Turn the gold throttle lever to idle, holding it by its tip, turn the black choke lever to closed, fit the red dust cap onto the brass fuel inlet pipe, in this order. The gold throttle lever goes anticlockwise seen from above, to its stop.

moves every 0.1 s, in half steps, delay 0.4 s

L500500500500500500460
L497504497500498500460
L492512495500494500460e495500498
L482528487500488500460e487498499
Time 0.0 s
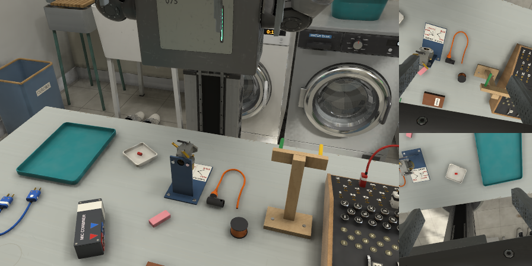C535 R437550435500600500403500525110e409487495 L523567434500600500597500475110e586502437

L473546478500480500460e477496496
L460564468500472500460e462496490
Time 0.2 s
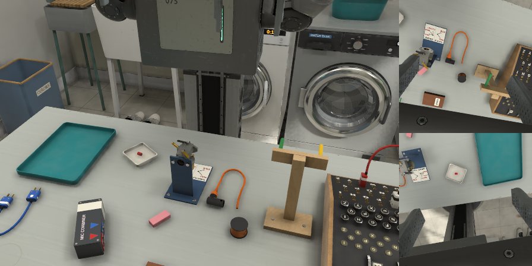C535 R437550435500600500403500525110e409487495 L523567434500600500597500475103e586502437

L451580460500464500469e447508473
L443592455500458500500e435530451
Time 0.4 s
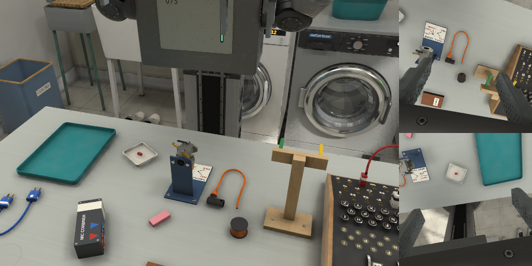C535 R437550435500600500403500525110e409487495 L522569433500600500597500478074e586502436

L439598450499456503500e430548436
L439598450499456503500e430556436
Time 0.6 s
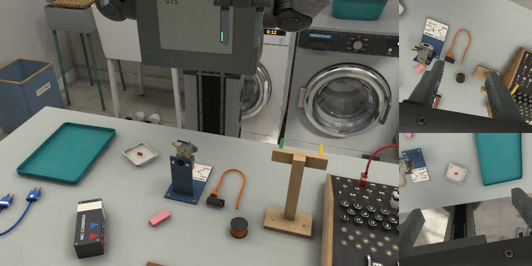C535 R437550435500600500403500525110e410487495 L519574430500600500599500485046e584502436

L440600452499456503500e427562440
L440598454498456501500e427566446
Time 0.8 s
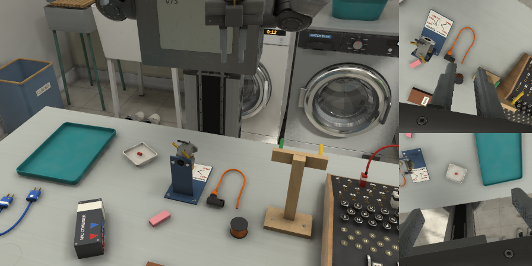C535 R437550435500600500403500525110e410487494 L514583426501600500600499499022e578502434

L440596454498460501500e429568452
L448586457498466501500
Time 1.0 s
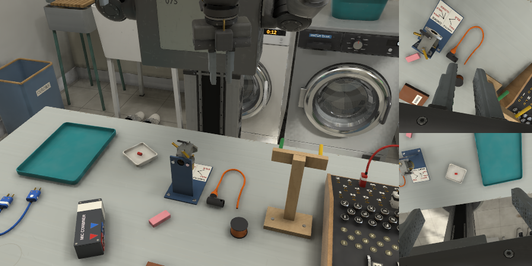C535 R437550435500600500403500525110e410487495 L508593421501600500599499514022e571506428

L455574464499472503500e451564467
L467552474499480503500e468552476
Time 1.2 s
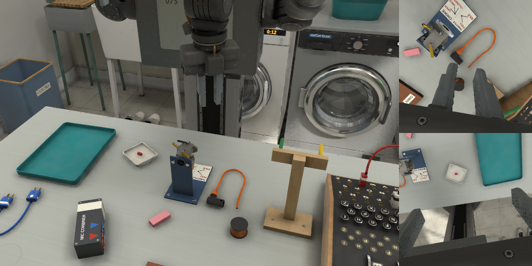C535 R437550435500600500403500525110e409487494 L502603416500600500596500529022e563512421

L479534484499488503500
L490516491498494501500
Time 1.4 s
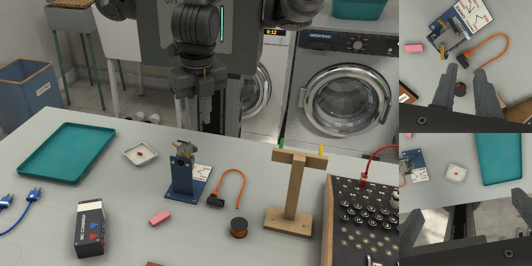C535 R437550435500600500403500525110e409487495 L496612412501600500591499542022e556519417

L497508497
hold
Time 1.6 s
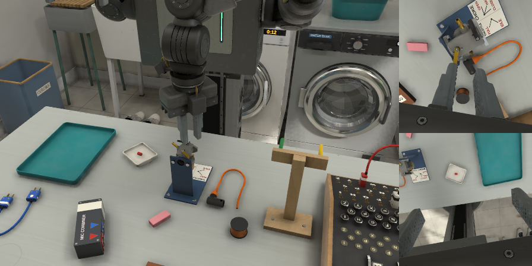C535 R437550435500600500403500525110e409487494 L491619409500600500587499550022e550525413

L500500500500500500500
hold
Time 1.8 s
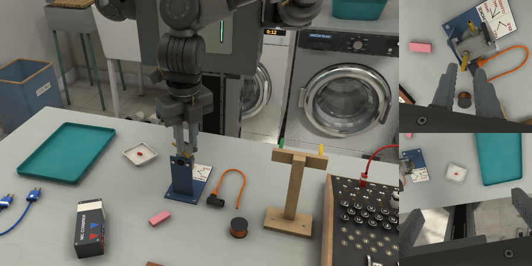C535 R437550435500600500403500525110e410487495 L490622407500600500585500553022e548529412

hold
L503504497
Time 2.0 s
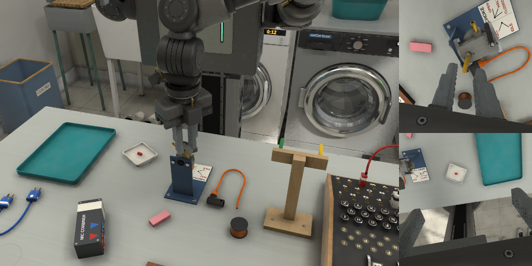C535 R437550435500600500403500525110e410487495 L490623407500600500585500553022e547530411

L507510491
L508520486
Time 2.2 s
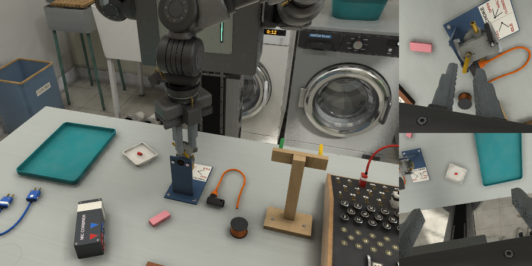C535 R437550435500600500403500525110e410487495 L490623407500600500585500553022e547530411

L508524488
L504520494
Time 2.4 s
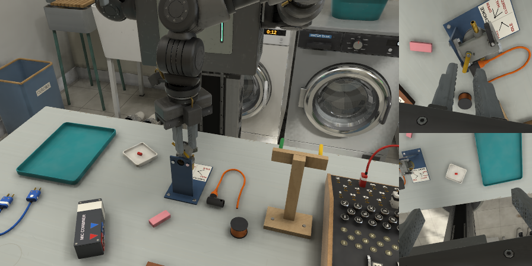C535 R437550435500600500403500525110e410487495 L490623407500600500585500553022e547530411

L501510497500500500478
hold
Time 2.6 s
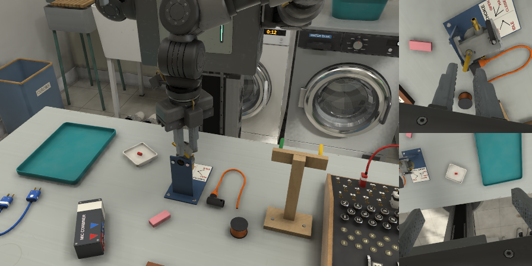C535 R437550435500600500403500525110e410487495 L490624406500600500585500553022e548531411

hold
hold
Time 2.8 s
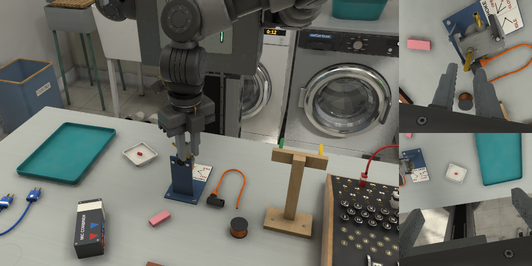C535 R437550435500600500403500525110e410487495 L491627405500600500585500553022e548533410

L500500500
hold
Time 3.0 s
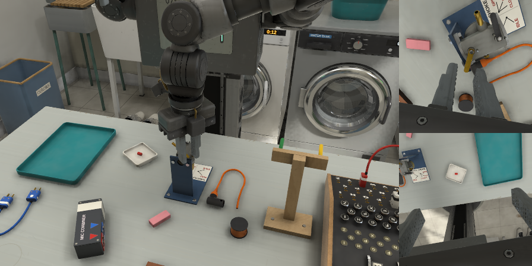C535 R437550435500600500403500525110e410487495 L491628404500600500585500553018e548534410

L500500500500498500500
L501500502500492500500
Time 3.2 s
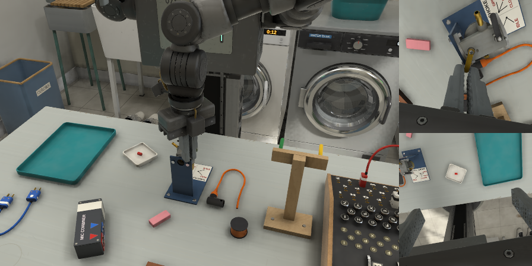C535 R437550435500600500403500525110e410487495 L491628404500600500585500553006e548534409

L503500503500484500500
L504500505500472500500
L507500506501462502500
L507500508501454502500
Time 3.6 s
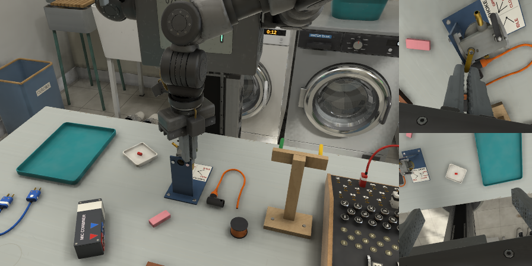C535 R437550435500600500403500525110e410487495 L491628404500600500584500554006e548534409

L508500510500450500500
L506500511502448499500
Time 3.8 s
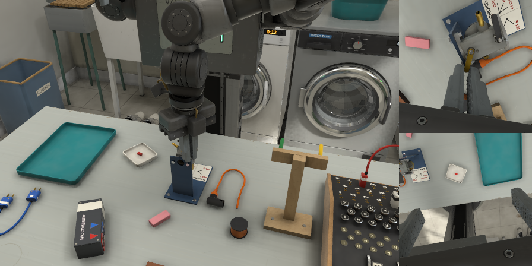C535 R437550435500600500403500525110e410487495 L491628405500600500582500558006e548534409

L507500512502448499500
L505500513500446500500
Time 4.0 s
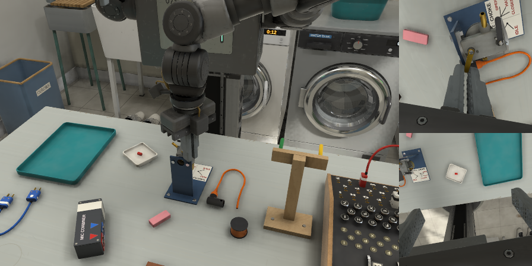C535 R437550435500600500403500525110e410487495 L492628405500600500573500568006e549534409

L503500514500446500500
L503500514500448500500
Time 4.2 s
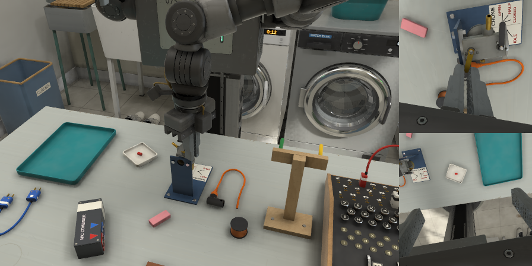C535 R437550435500600500403500525110e410487495 L493628406500600500560500580006e550535408

L500500513500448500500e502502499
L500500513500448500500
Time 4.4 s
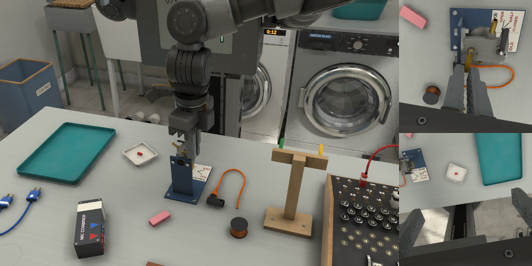C535 R437550435500600500403500525110e410487495 L494628407500600500545500589006e551536408

L499500513500450500500
L498500511500452500500e496496501
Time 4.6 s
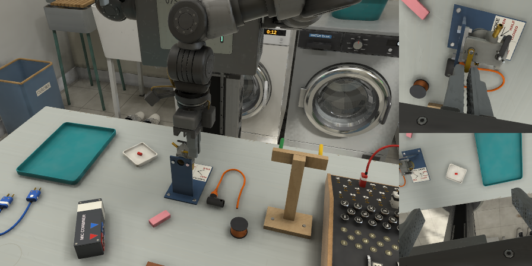C535 R437550435500600500403500525110e410487495 L494628408500600500527500596006e552537408

L498500511502456499500e494482507
L496500508502468499500e494482507
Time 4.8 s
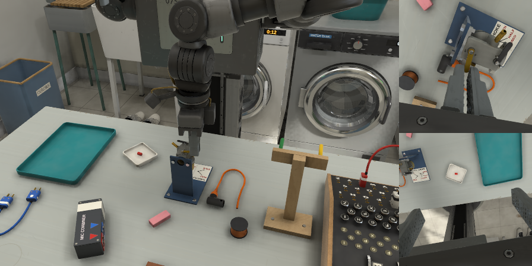C535 R437550435500600500403500525110e410487495 L494628410500600500509500600006e552537407

L498500505500480500500
hold
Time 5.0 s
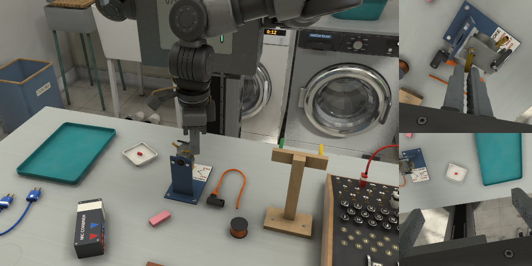C535 R437550435500600500403500525110e410487495 L494628411500600500491500600006e552538407

hold
hold
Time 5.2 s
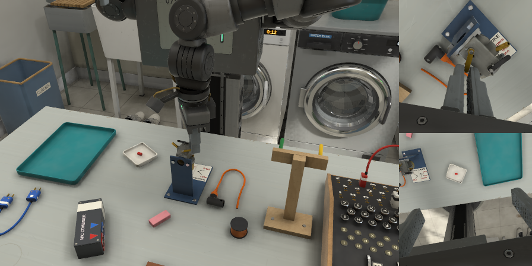C535 R437550435500600500403500525110e410487494 L494628412500600500475500597006e551536408

L499500503500498500510
L499500503502498499507
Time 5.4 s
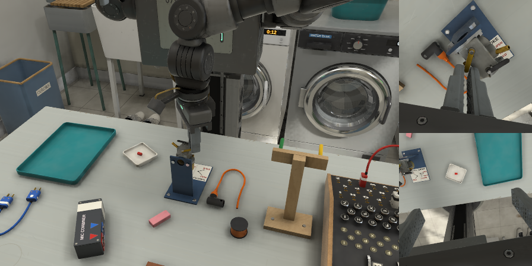C535 R437550435500600500403500525110e409487494 L494628412500600500468500595006e551535408

hold
hold
L500498500
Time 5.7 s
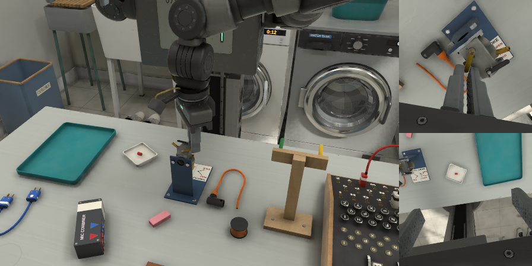C535 R437550435500600500403500525110e409487494 L494628412500600500467500594006e551535408

L500494500
L500488500498498501500
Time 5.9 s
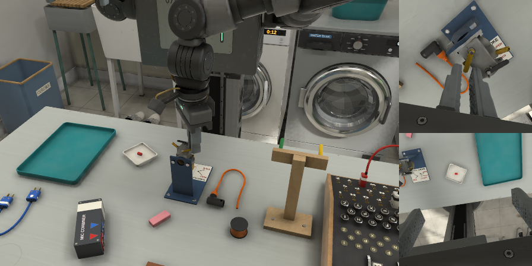C535 R437550435500600500403500525110e409487494 L494628413500600500466500594015e551535408

L498484501498486501500
L498486501500474500500
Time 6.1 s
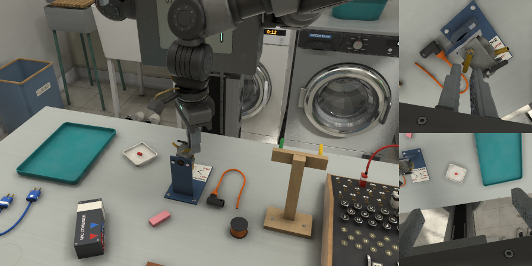C535 R437550435500600500403500525110e409487494 L494628413500600501466500594013e551535408

L496490501502466499500
L496496501500462500529
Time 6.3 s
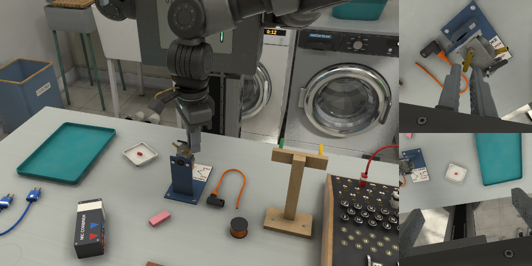C535 R437550435500600500403500525110e409487494 L494627413500600500466500594013e551535408

L496498501500460500500
L495500504500456500500
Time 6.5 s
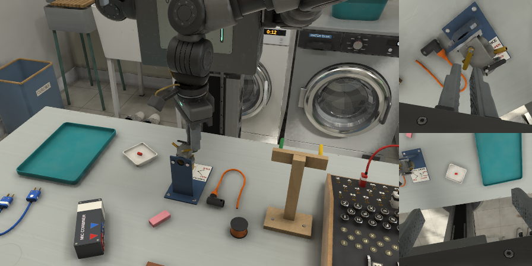C535 R437550435500600500403500525110e409487494 L494625413500600500460500592013e551534409

L495498504500450500500
L494500502500446500500e494490507
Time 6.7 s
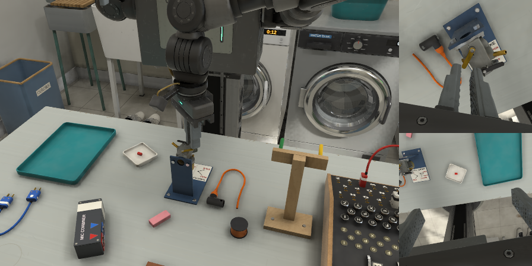C535 R437550435500600500403500525110e409487494 L493624413500600500449500586013e551534409

L494500502500444500500e491482510
L494502502500444500500
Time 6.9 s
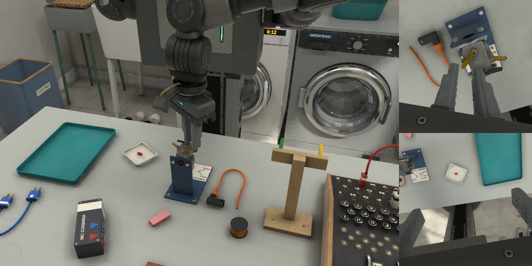C535 R437550435500600500403500525110e409487494 L493624413500600500437500578026e551535409

L495510504500454500500
L496518501500468500500
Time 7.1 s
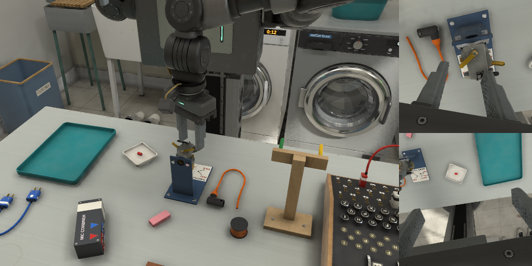C535 R437550435500600500403500525110e409487494 L492624414500600500424500565042e550535408

L498516501500484500500
L501510502
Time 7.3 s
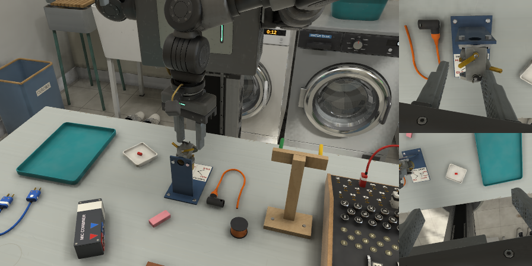C535 R437550435500600500403500525110e410487495 L492624414500600500412500548042e550533409

L503506508
L504502511
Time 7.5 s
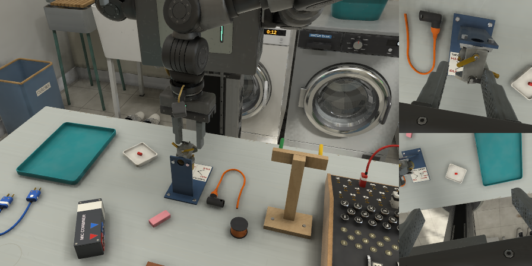C535 R437550435500600500403500525110e409487495 L491626414500600500406500534042e549534409

L504500518
L508500523
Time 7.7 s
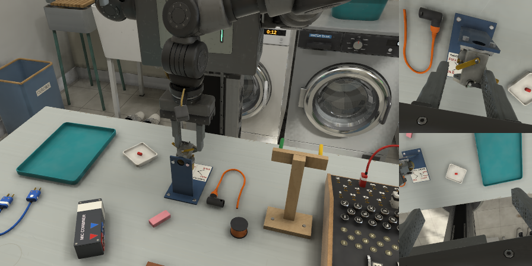C535 R437550435500600500403500525110e409487495 L491627414500600500405500530042e548536408

L511500524
L514498520e508490504
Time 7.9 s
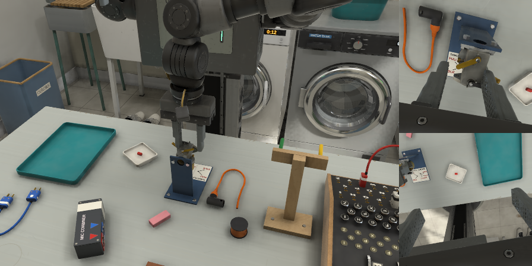C535 R437550435500600500403500525110e409487494 L491628415500600500405500530042e548536408

L511498513
L508500505
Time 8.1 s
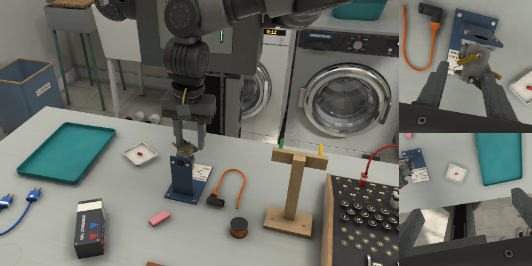C535 R437550435500600500403500525110e409487494 L492628416500600500405500530042e549536408

hold
hold
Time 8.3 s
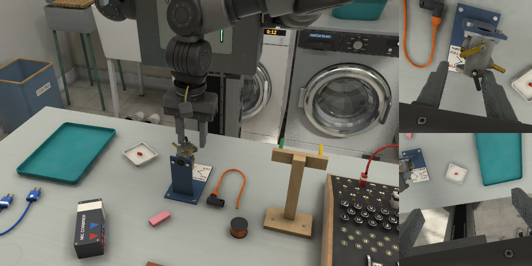C535 R437550435500600500403500525110e409487494 L493628419500600500405500530042e549536408

L502494499
L501484502
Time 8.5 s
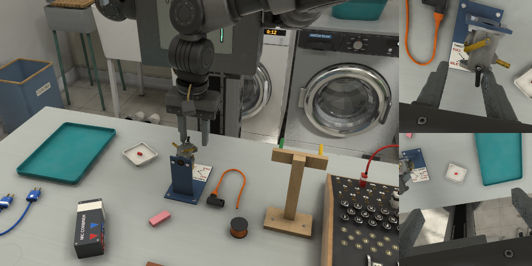C535 R437550435500600500403500525110e410487494 L494628420500600500405500530042e550535409

L497468503500502500500
L491456505500508500500
L482464509499520503500
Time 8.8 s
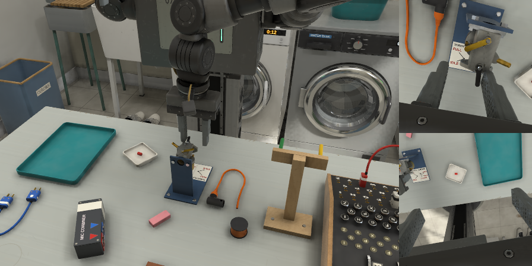C535 R437550435500600500403500525110e410487495 L494628420500600500405500530042e550535409

L473480514498534505482
L466498519496544508500
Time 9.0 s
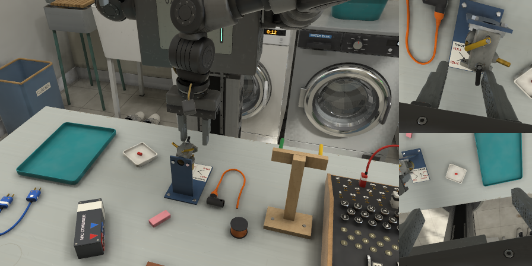C535 R437550435500600500403500525110e410487495 L494626420500600500405500530042e550534409

L463508522497552510500
L457516527495562510500
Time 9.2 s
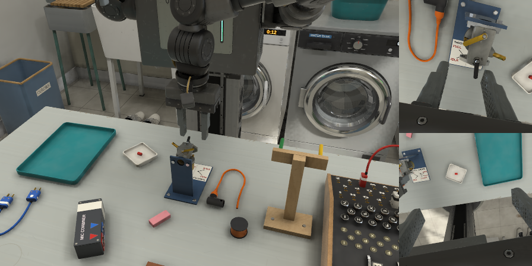C535 R437550435500600500403500525110e410487495 L494622420500600500405500532042e551531410

L450520531496572512500
L447522535496576512500e466512500
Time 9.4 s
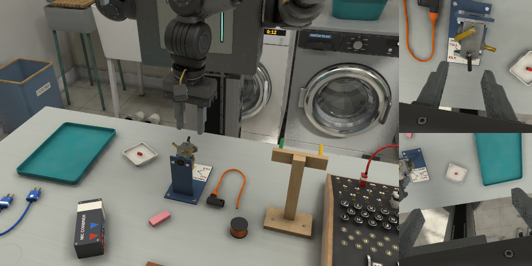C535 R437550435500600500403500525110e410487495 L491620422498600500409498542038e550530411

L445522535494576513500e467512502
L447524535494576513500e466518500
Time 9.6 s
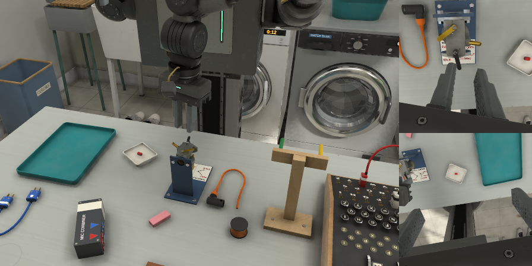C535 R437550435500600500403500525110e410487495 L487620424495600499418496558024e547530411

L445528535497576514500e465526498
L445542535497576514500
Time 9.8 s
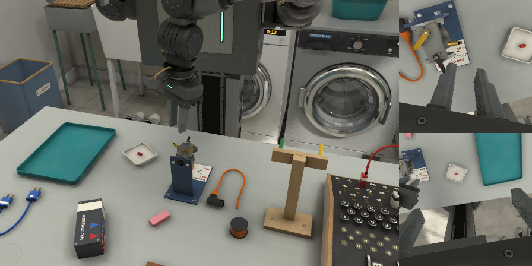C535 R437550435500600500403500525110e410487494 L483622427491600499435495576024e544532411

L442560539494576513500
L444576538495566510500
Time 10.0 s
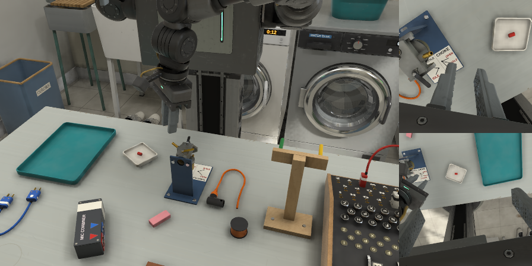C535 R437550435500600500403500525110e409487494 L477625430487599501459494591024e540533411

L449582534497556510500
L459576528496542508500
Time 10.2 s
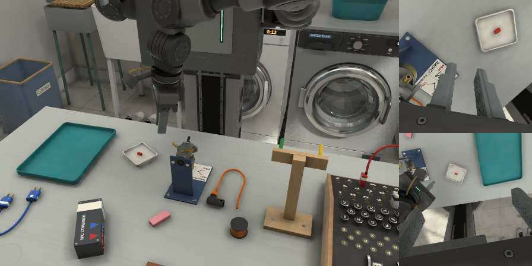C535 R437550435500600500403500525110e410487495 L471627434483598503485494599024e537535411

L470566522496530508500
L482544515498520505500
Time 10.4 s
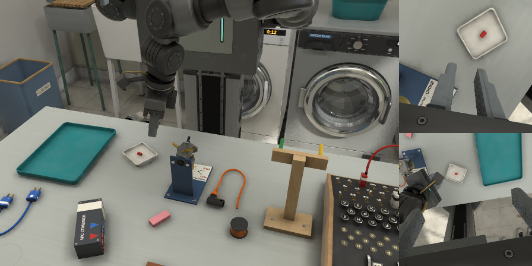C535 R437550435500600500403500525110e409487494 L466633438480598507511495599024e531540411

L490528508499512503500
L495512504
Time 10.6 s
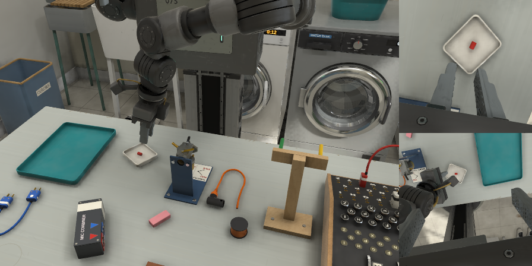C535 R437550435500600500403500525110e409487494 L460642442479597510532497595024e525547411

hold
hold
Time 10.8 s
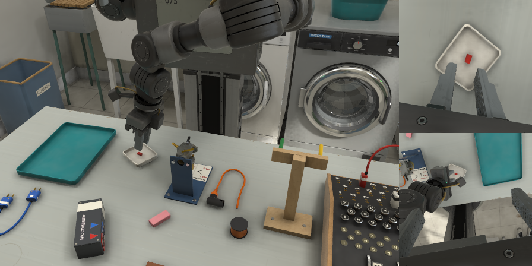C535 R437550435500600500403500525110e409487494 L456649444478597511543499590024e521553411

hold
hold
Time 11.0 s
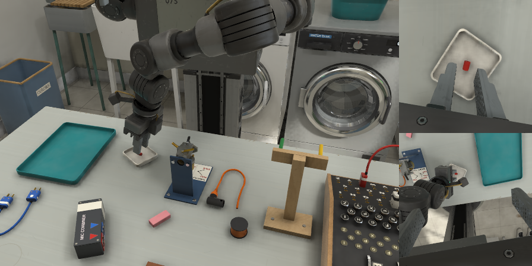C535 R437550435500600500403500525110e409487494 L455652445477597512547500588024e520555412

L500500500500500500492
L502502499
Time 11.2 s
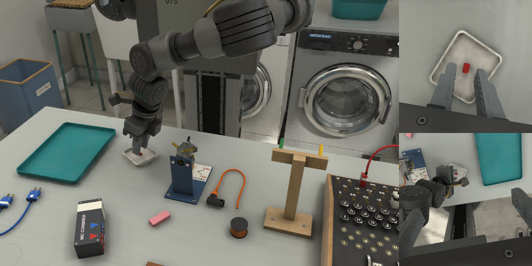C535 R437550435500600500403500525110e409487494 L455652445477597512547500588024e519556412

L502506499500502500500
L504508499
L504510499500502500500
L504510499
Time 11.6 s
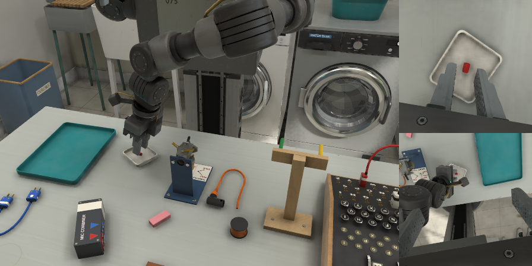C535 R437550435500600500403500525110e409487494 L455652445477597512547500588024e519556412

L503508501
L501508502
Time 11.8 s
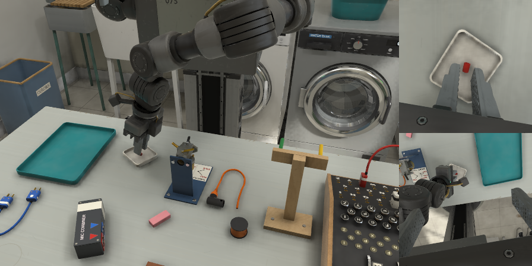C535 R437550435500600500403500525110e409487494 L455653445477597512548500588016e519556411

L500508500
L500508500
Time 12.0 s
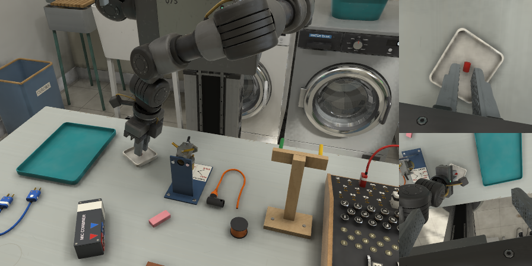C535 R437550435500600500403500525110e409487494 L456654445477597512548500588016e520557411

L500506500
L500506500
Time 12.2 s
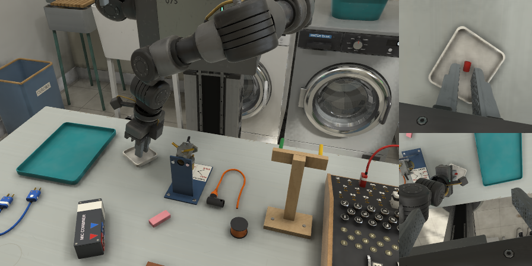C535 R437550435500600500403500525110e409487494 L456655445477597513549500587016e520558411

L500506500
L500506500
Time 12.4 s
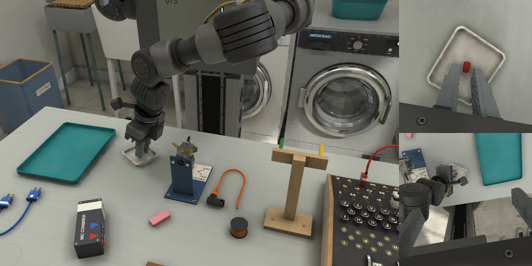C535 R437550435500600500403500525110e409487494 L456656445477597513549500587016e519559411

L500500500
hold
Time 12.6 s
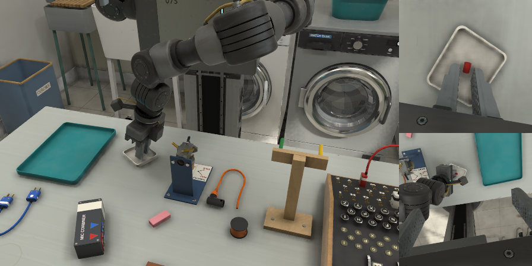C535 R437550435500600500403500525110e409487494 L456656445477597513549500587016e519559411

hold
hold
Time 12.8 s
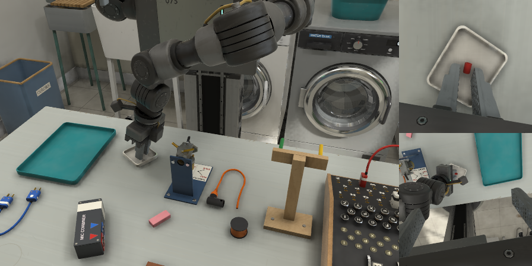C535 R437550435500600500403500525110e409487494 L456657445477597512549500587016e519559411

hold
hold
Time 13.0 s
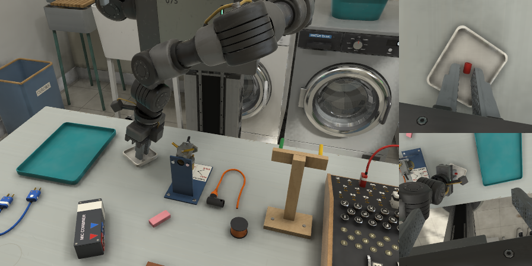C535 R437550435500600500403500525110e409487494 L456657445477597512549500587016e519559411

L501500502500500500497
L501500502500500500496
hold
L500500500500500500497
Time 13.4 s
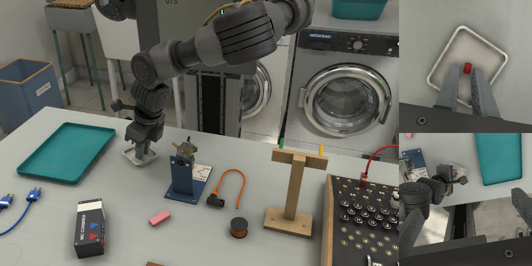C535 R437550435500600500403500525110e409487494 L456657445477597512549500587016e519559411

hold
hold
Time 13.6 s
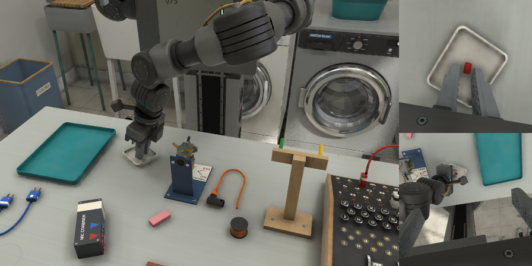C535 R437550435500600500403500525110e409487494 L456657445477597513549500587013e519559411

hold
hold
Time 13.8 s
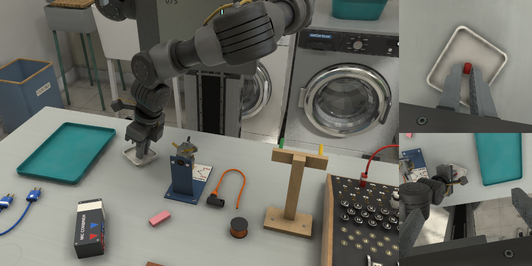C535 R437550435500600500403500525110e409487494 L456657445477597512549500587009e519559411

L500492500500500500497
L502484499
L502468499502496499497
L501456497504492499500
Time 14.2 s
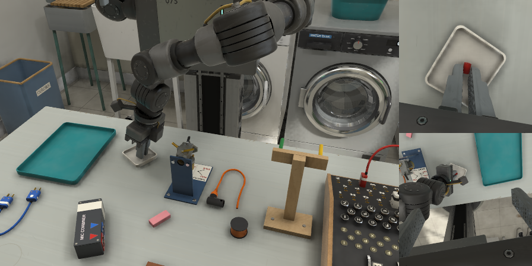C535 R437550435500600500403500525110e409487494 L456657445477597512549500587009e519559411

L502454495508480497497
L504462494509470497500
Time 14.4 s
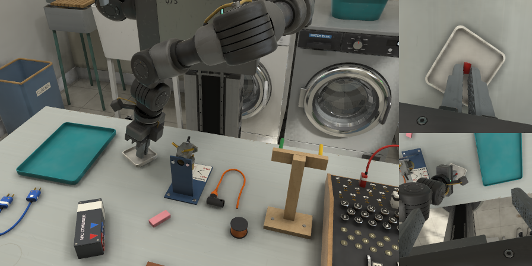C535 R437550435500600500403500525110e409487494 L456656445477597513549500587008e519559411

L506470493511464496500
L506476493511464496500
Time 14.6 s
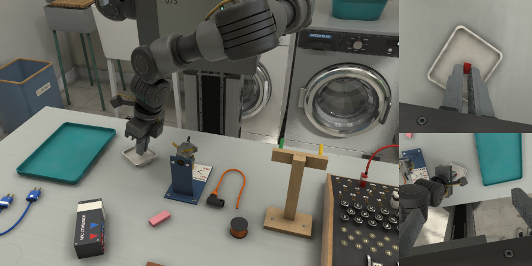C535 R437550435500600500403500525110e409487494 L456652445477597513547499588008e520557411

L505480492511464494500
L504482492512462493500
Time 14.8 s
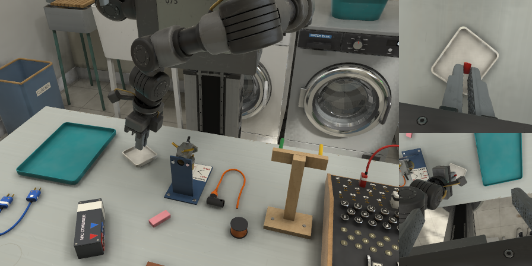C535 R437550435500600500403500525110e409487494 L456648444477596514540496592008e522554411

L505482490514454493500
L507480489517446494500
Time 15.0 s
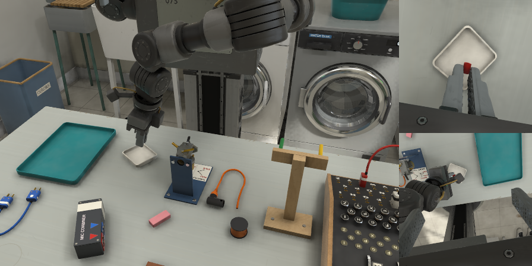C535 R437550435500600500403500525110e409487494 L457645443477596515528492596008e524553410

L508478488519438493500
L510476486520434490500e530498489
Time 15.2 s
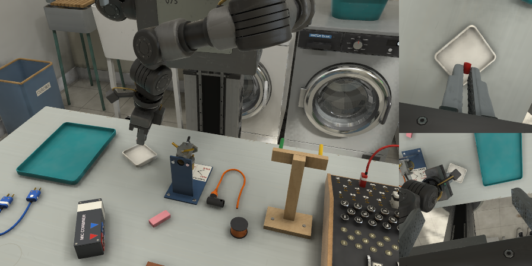C535 R437550435500600500403500525110e409487494 L458643443477596515515488598008e526552409

L510474486522430490500e529496491
L509474484522428490500e531498491
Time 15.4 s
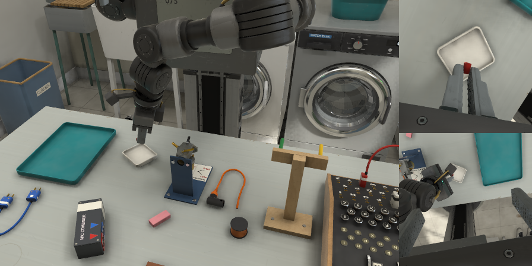C535 R437550435500600500403500525110e409487494 L458641442477596516498483598008e527552409

L509476484522430490500e529502491
L511476483522430490500
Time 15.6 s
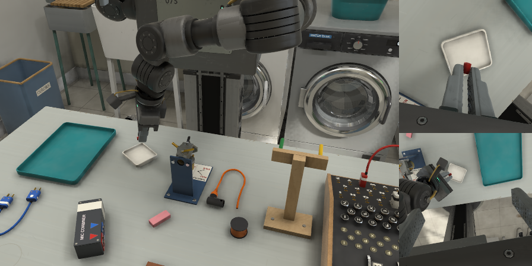C535 R437550435500600500403500525110e409487494 L459639440475595518475476594008e530553408

L510478481522428490500
L512480481522428490500
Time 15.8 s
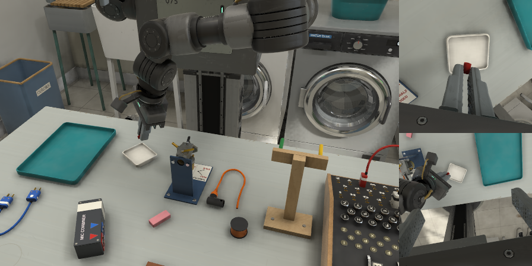C535 R437550435500600500403500525110e409487494 L460636439474595519452471583008e533553407

L510480481523428492500
L510480481523430492500
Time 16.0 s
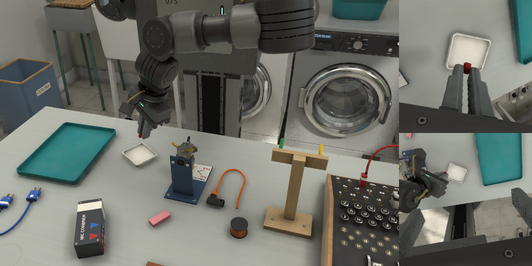C535 R437550435500600500403500525110e410487495 L461634437473594519433467566008e536553406

L512480481522430490500
L512480481522430490500e526498495
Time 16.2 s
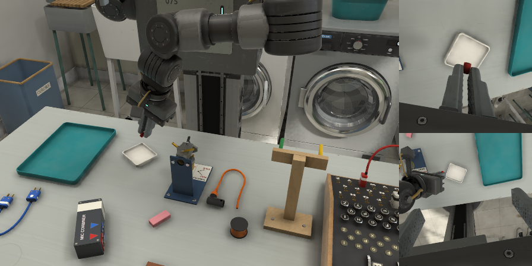C535 R437550435500600500403500525110e410487495 L462631435471594519417465544008e539553405

L512482481522428490500e525494497
L510482481522428490500
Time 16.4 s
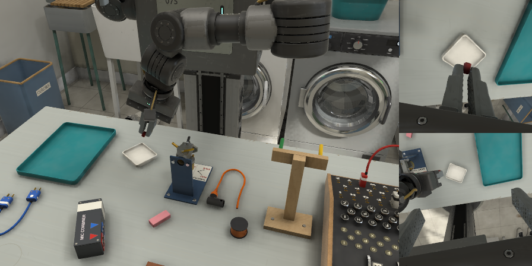C535 R437550435500600500403500525110e410487495 L463629433469593519408466519008e542554404

L512482481522430490500
L512480481522430490500
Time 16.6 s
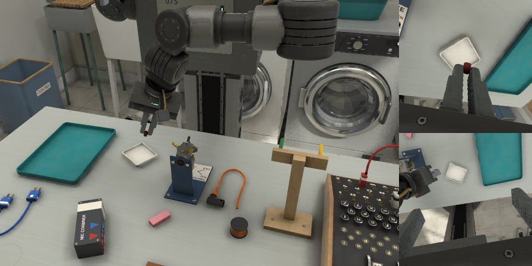C535 R437550435500600500403500525110e410487495 L464627431468593518405469493008e545555403

L513482478523428492500
L515484477522428490500
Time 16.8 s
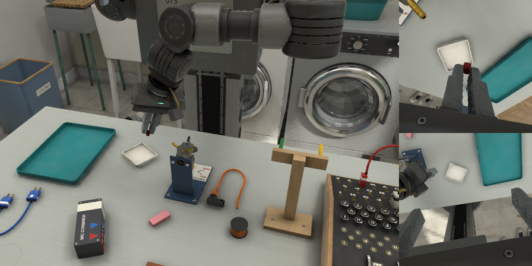C535 R437550435500600500403500525110e409487494 L465626429466593517409473467008e547554403

L523492476522430490500
L531500476520436490500
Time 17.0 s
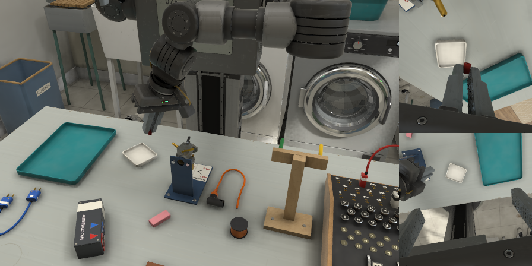C535 R437550435500600500403500525110e410488495 L467624427466593516420480444008e549554403

L535510480513458495500
L531514486506480498500
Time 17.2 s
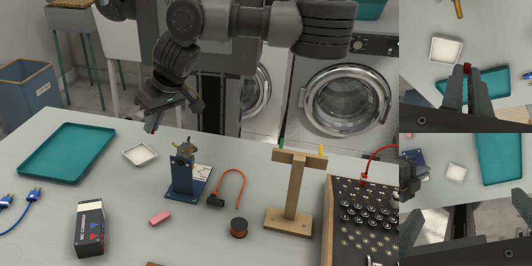C535 R437550435500600500403500525110e410487495 L468622425465592514436487424008e552554402

L523514492502494499500e523506498
L513510495e513500500
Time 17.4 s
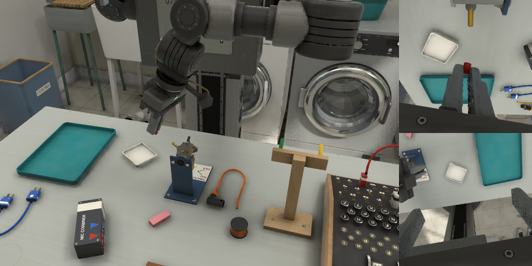C535 R437550435500600500403500525110e410487495 L470621422465593512456495410008e554555402

hold
hold
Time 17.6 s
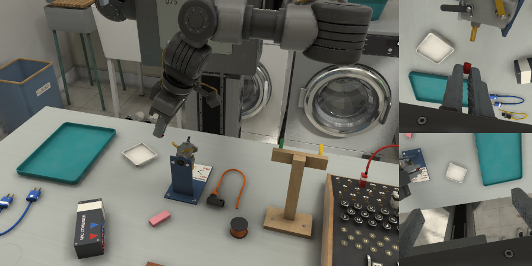C535 R437550435500600500403500525110e410488495 L474622420465593512468500405008e558556402

hold
hold
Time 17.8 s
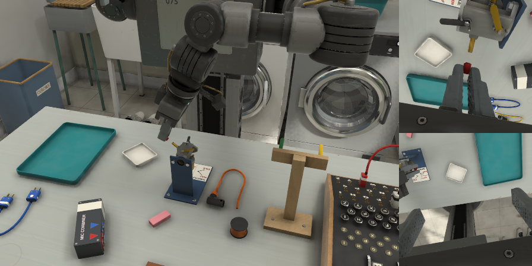C535 R437550435500600500403500525110e410487495 L476623419464593511470500405008e560557401

L502500499
L502502499
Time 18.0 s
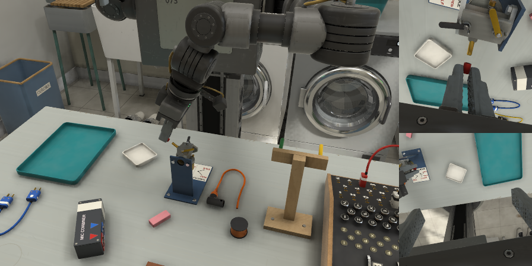C535 R437550435500600500403500525110e409487494 L476624419465593511470500405008e561557401

L504504500
L506506500
L508504499
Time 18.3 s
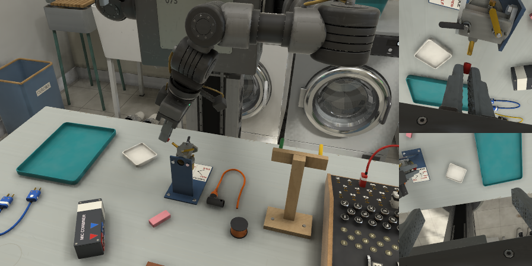C535 R437550435500600500403500525110e409487494 L476624419465593511469500405008e561557401

L508504497
L506504498
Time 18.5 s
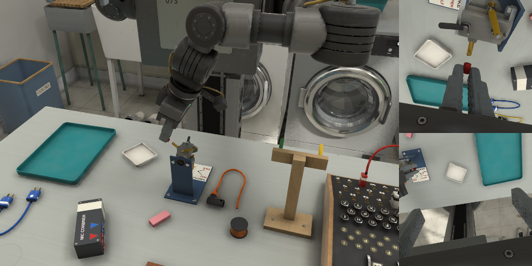C535 R437550435500600500403500525110e409487494 L476624419465593511469500405008e561557401

L506506498
L506506500
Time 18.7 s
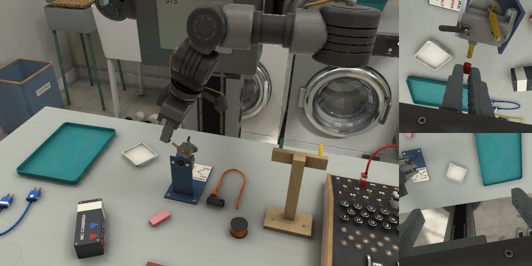C535 R437550435500600500403500525110e409487494 L477625419465593512469500405008e562558401

L508506497
L509506497
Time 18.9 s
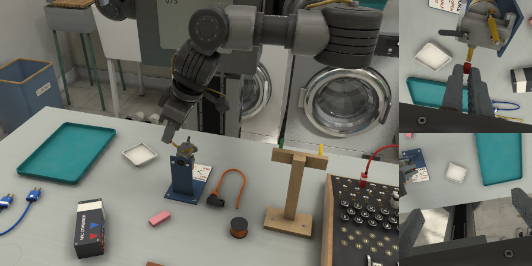C535 R437550435500600500403500525110e409487494 L478625419465593512469500405008e562558401

L511508496
L511508496
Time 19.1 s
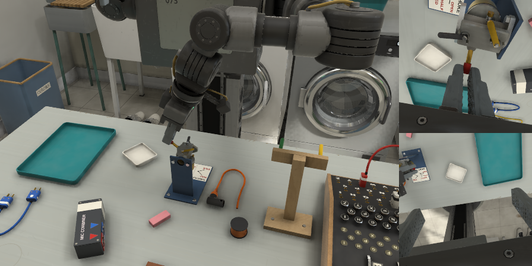C535 R437550435500600500403500525110e409487494 L478625419464593512469500405008e563558401

L511510496
hold
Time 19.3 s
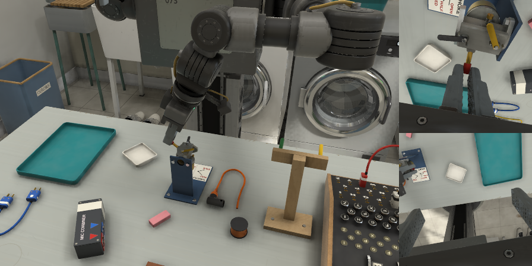C535 R437550435500600500403500525110e409487494 L479626419464593511469500405008e564559401

L506504498
hold
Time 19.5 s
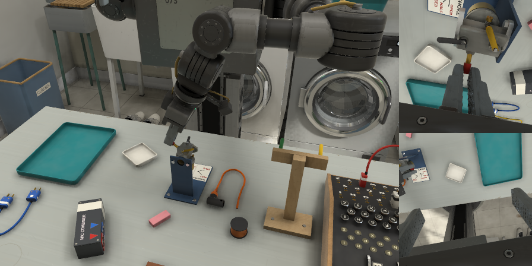C535 R437550435500600500403500525110e409487494 L479626419464593512469500405008e565559401

hold
hold
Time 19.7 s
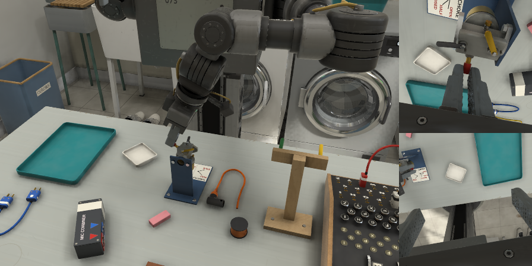C535 R437550435500600500403500525110e409487494 L480627418464593512469500405008e565560401

L504504499
L502502499
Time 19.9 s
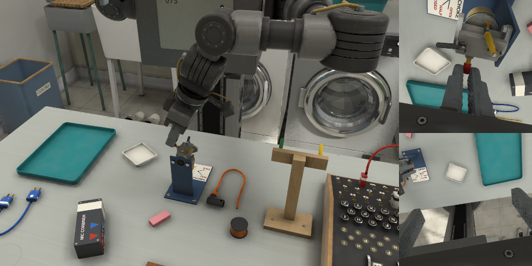C535 R437550435500600500403500525110e409487494 L480627418464592512469500405008e565560401

L502500499
L500500500
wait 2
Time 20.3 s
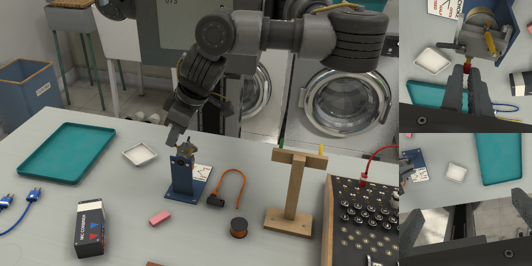C535 R437550435500600500403500525110e409487494 L480627418464593512469500405008e565560401

L500500500500500500512
hold
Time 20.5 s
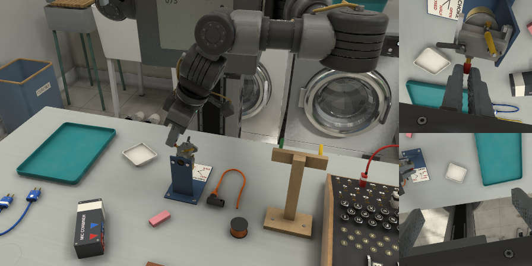C535 R437550435500600500403500525110e409487494 L480627418464593512469500405008e565560401

hold
hold
L500496500
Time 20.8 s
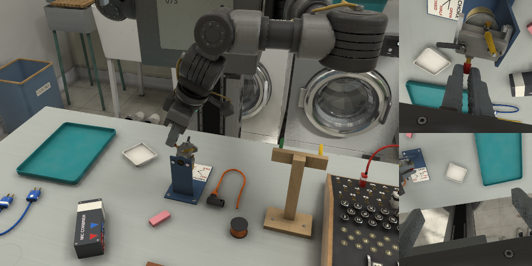C535 R437550435500600500403500525110e409487494 L480627418464593512469500405008e565559401

L502490499
L506476498
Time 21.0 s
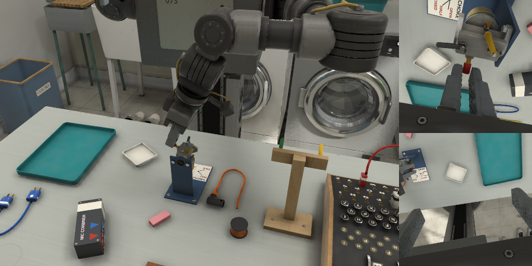C535 R437550435500600500403500525110e409487494 L480627418464593512469500405018e565559401

L514462497
L527444492500500500540
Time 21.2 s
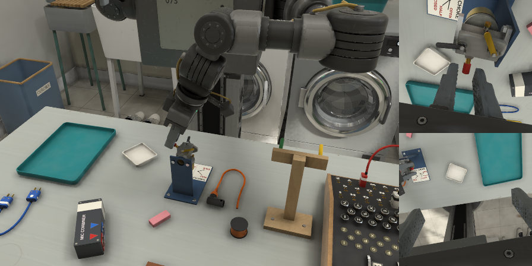C535 R437550435500600500403500525110e409487494 L480627418464593512469500405020e565559401

L545428488
L552422485e559438521
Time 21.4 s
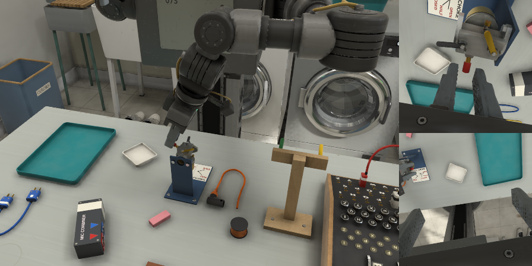C535 R437550435500600500403500525110e409487494 L480626418464593512469500405020e565559401

L552428485e559430527
L542442487e545448524
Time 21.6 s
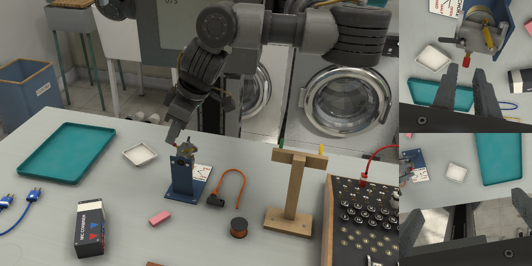C535 R437550435500600500403500525110e409487494 L481623418464593512469500405020e566557402

L529458491e530470517
L513478495e516484509
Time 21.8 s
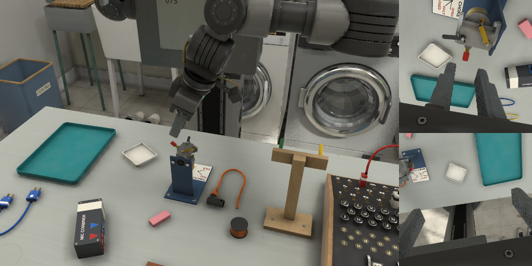C535 R437550435500600500403500525110e409487494 L485616417464593512470500405033e571552403

L506492498e506492504
hold
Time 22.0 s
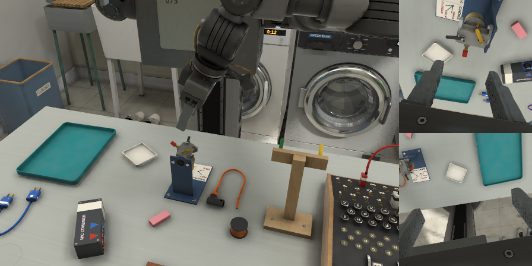C535 R437550435500600500403500525110e409487494 L491608415464593511470500405060e577545405

L500500500
hold
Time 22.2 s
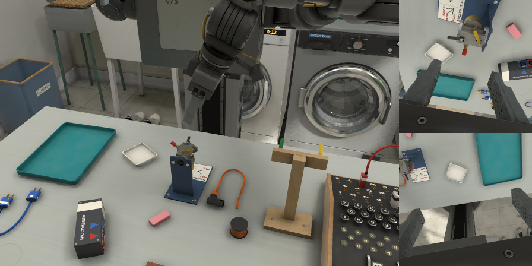C535 R437550435500600500403500525110e409487494 L494603414464593512470500405060e580542407

hold
hold
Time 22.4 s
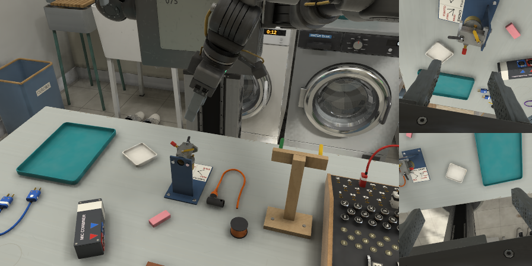C535 R437550435500600500403500525110e410487495 L495602414464593512470500405060e581541408

hold
hold
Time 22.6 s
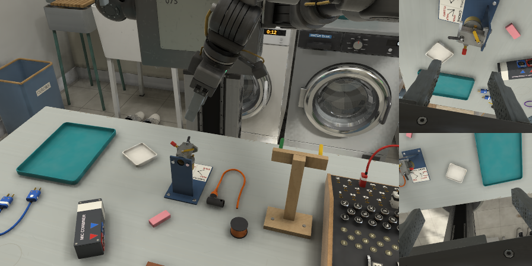C535 R437550435500600500403500525110e410487495 L495602414464593512470500405060e581541408

hold
hold
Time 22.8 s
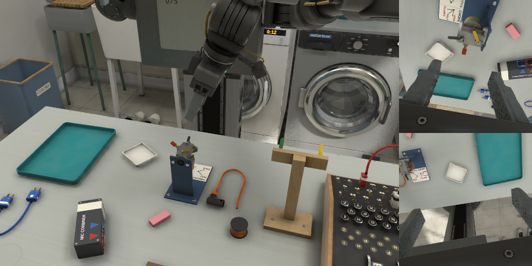C535 R437550435500600500403500525110e410487494 L495602414464593512469500405060e581541408

hold
hold
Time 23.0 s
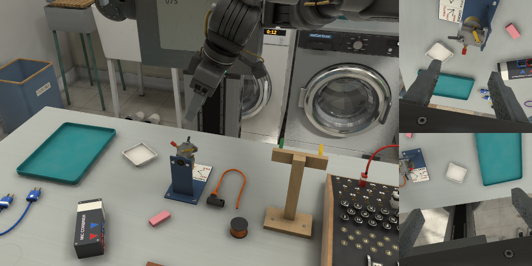C535 R437550435500600500403500525110e409487495 L495602414464593512470500405060e581541408

hold
hold
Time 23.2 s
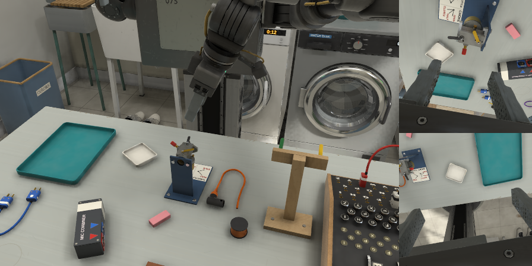C535 R437550435500600500403500525110e409487495 L495602414464593512470500405060e581541408

done
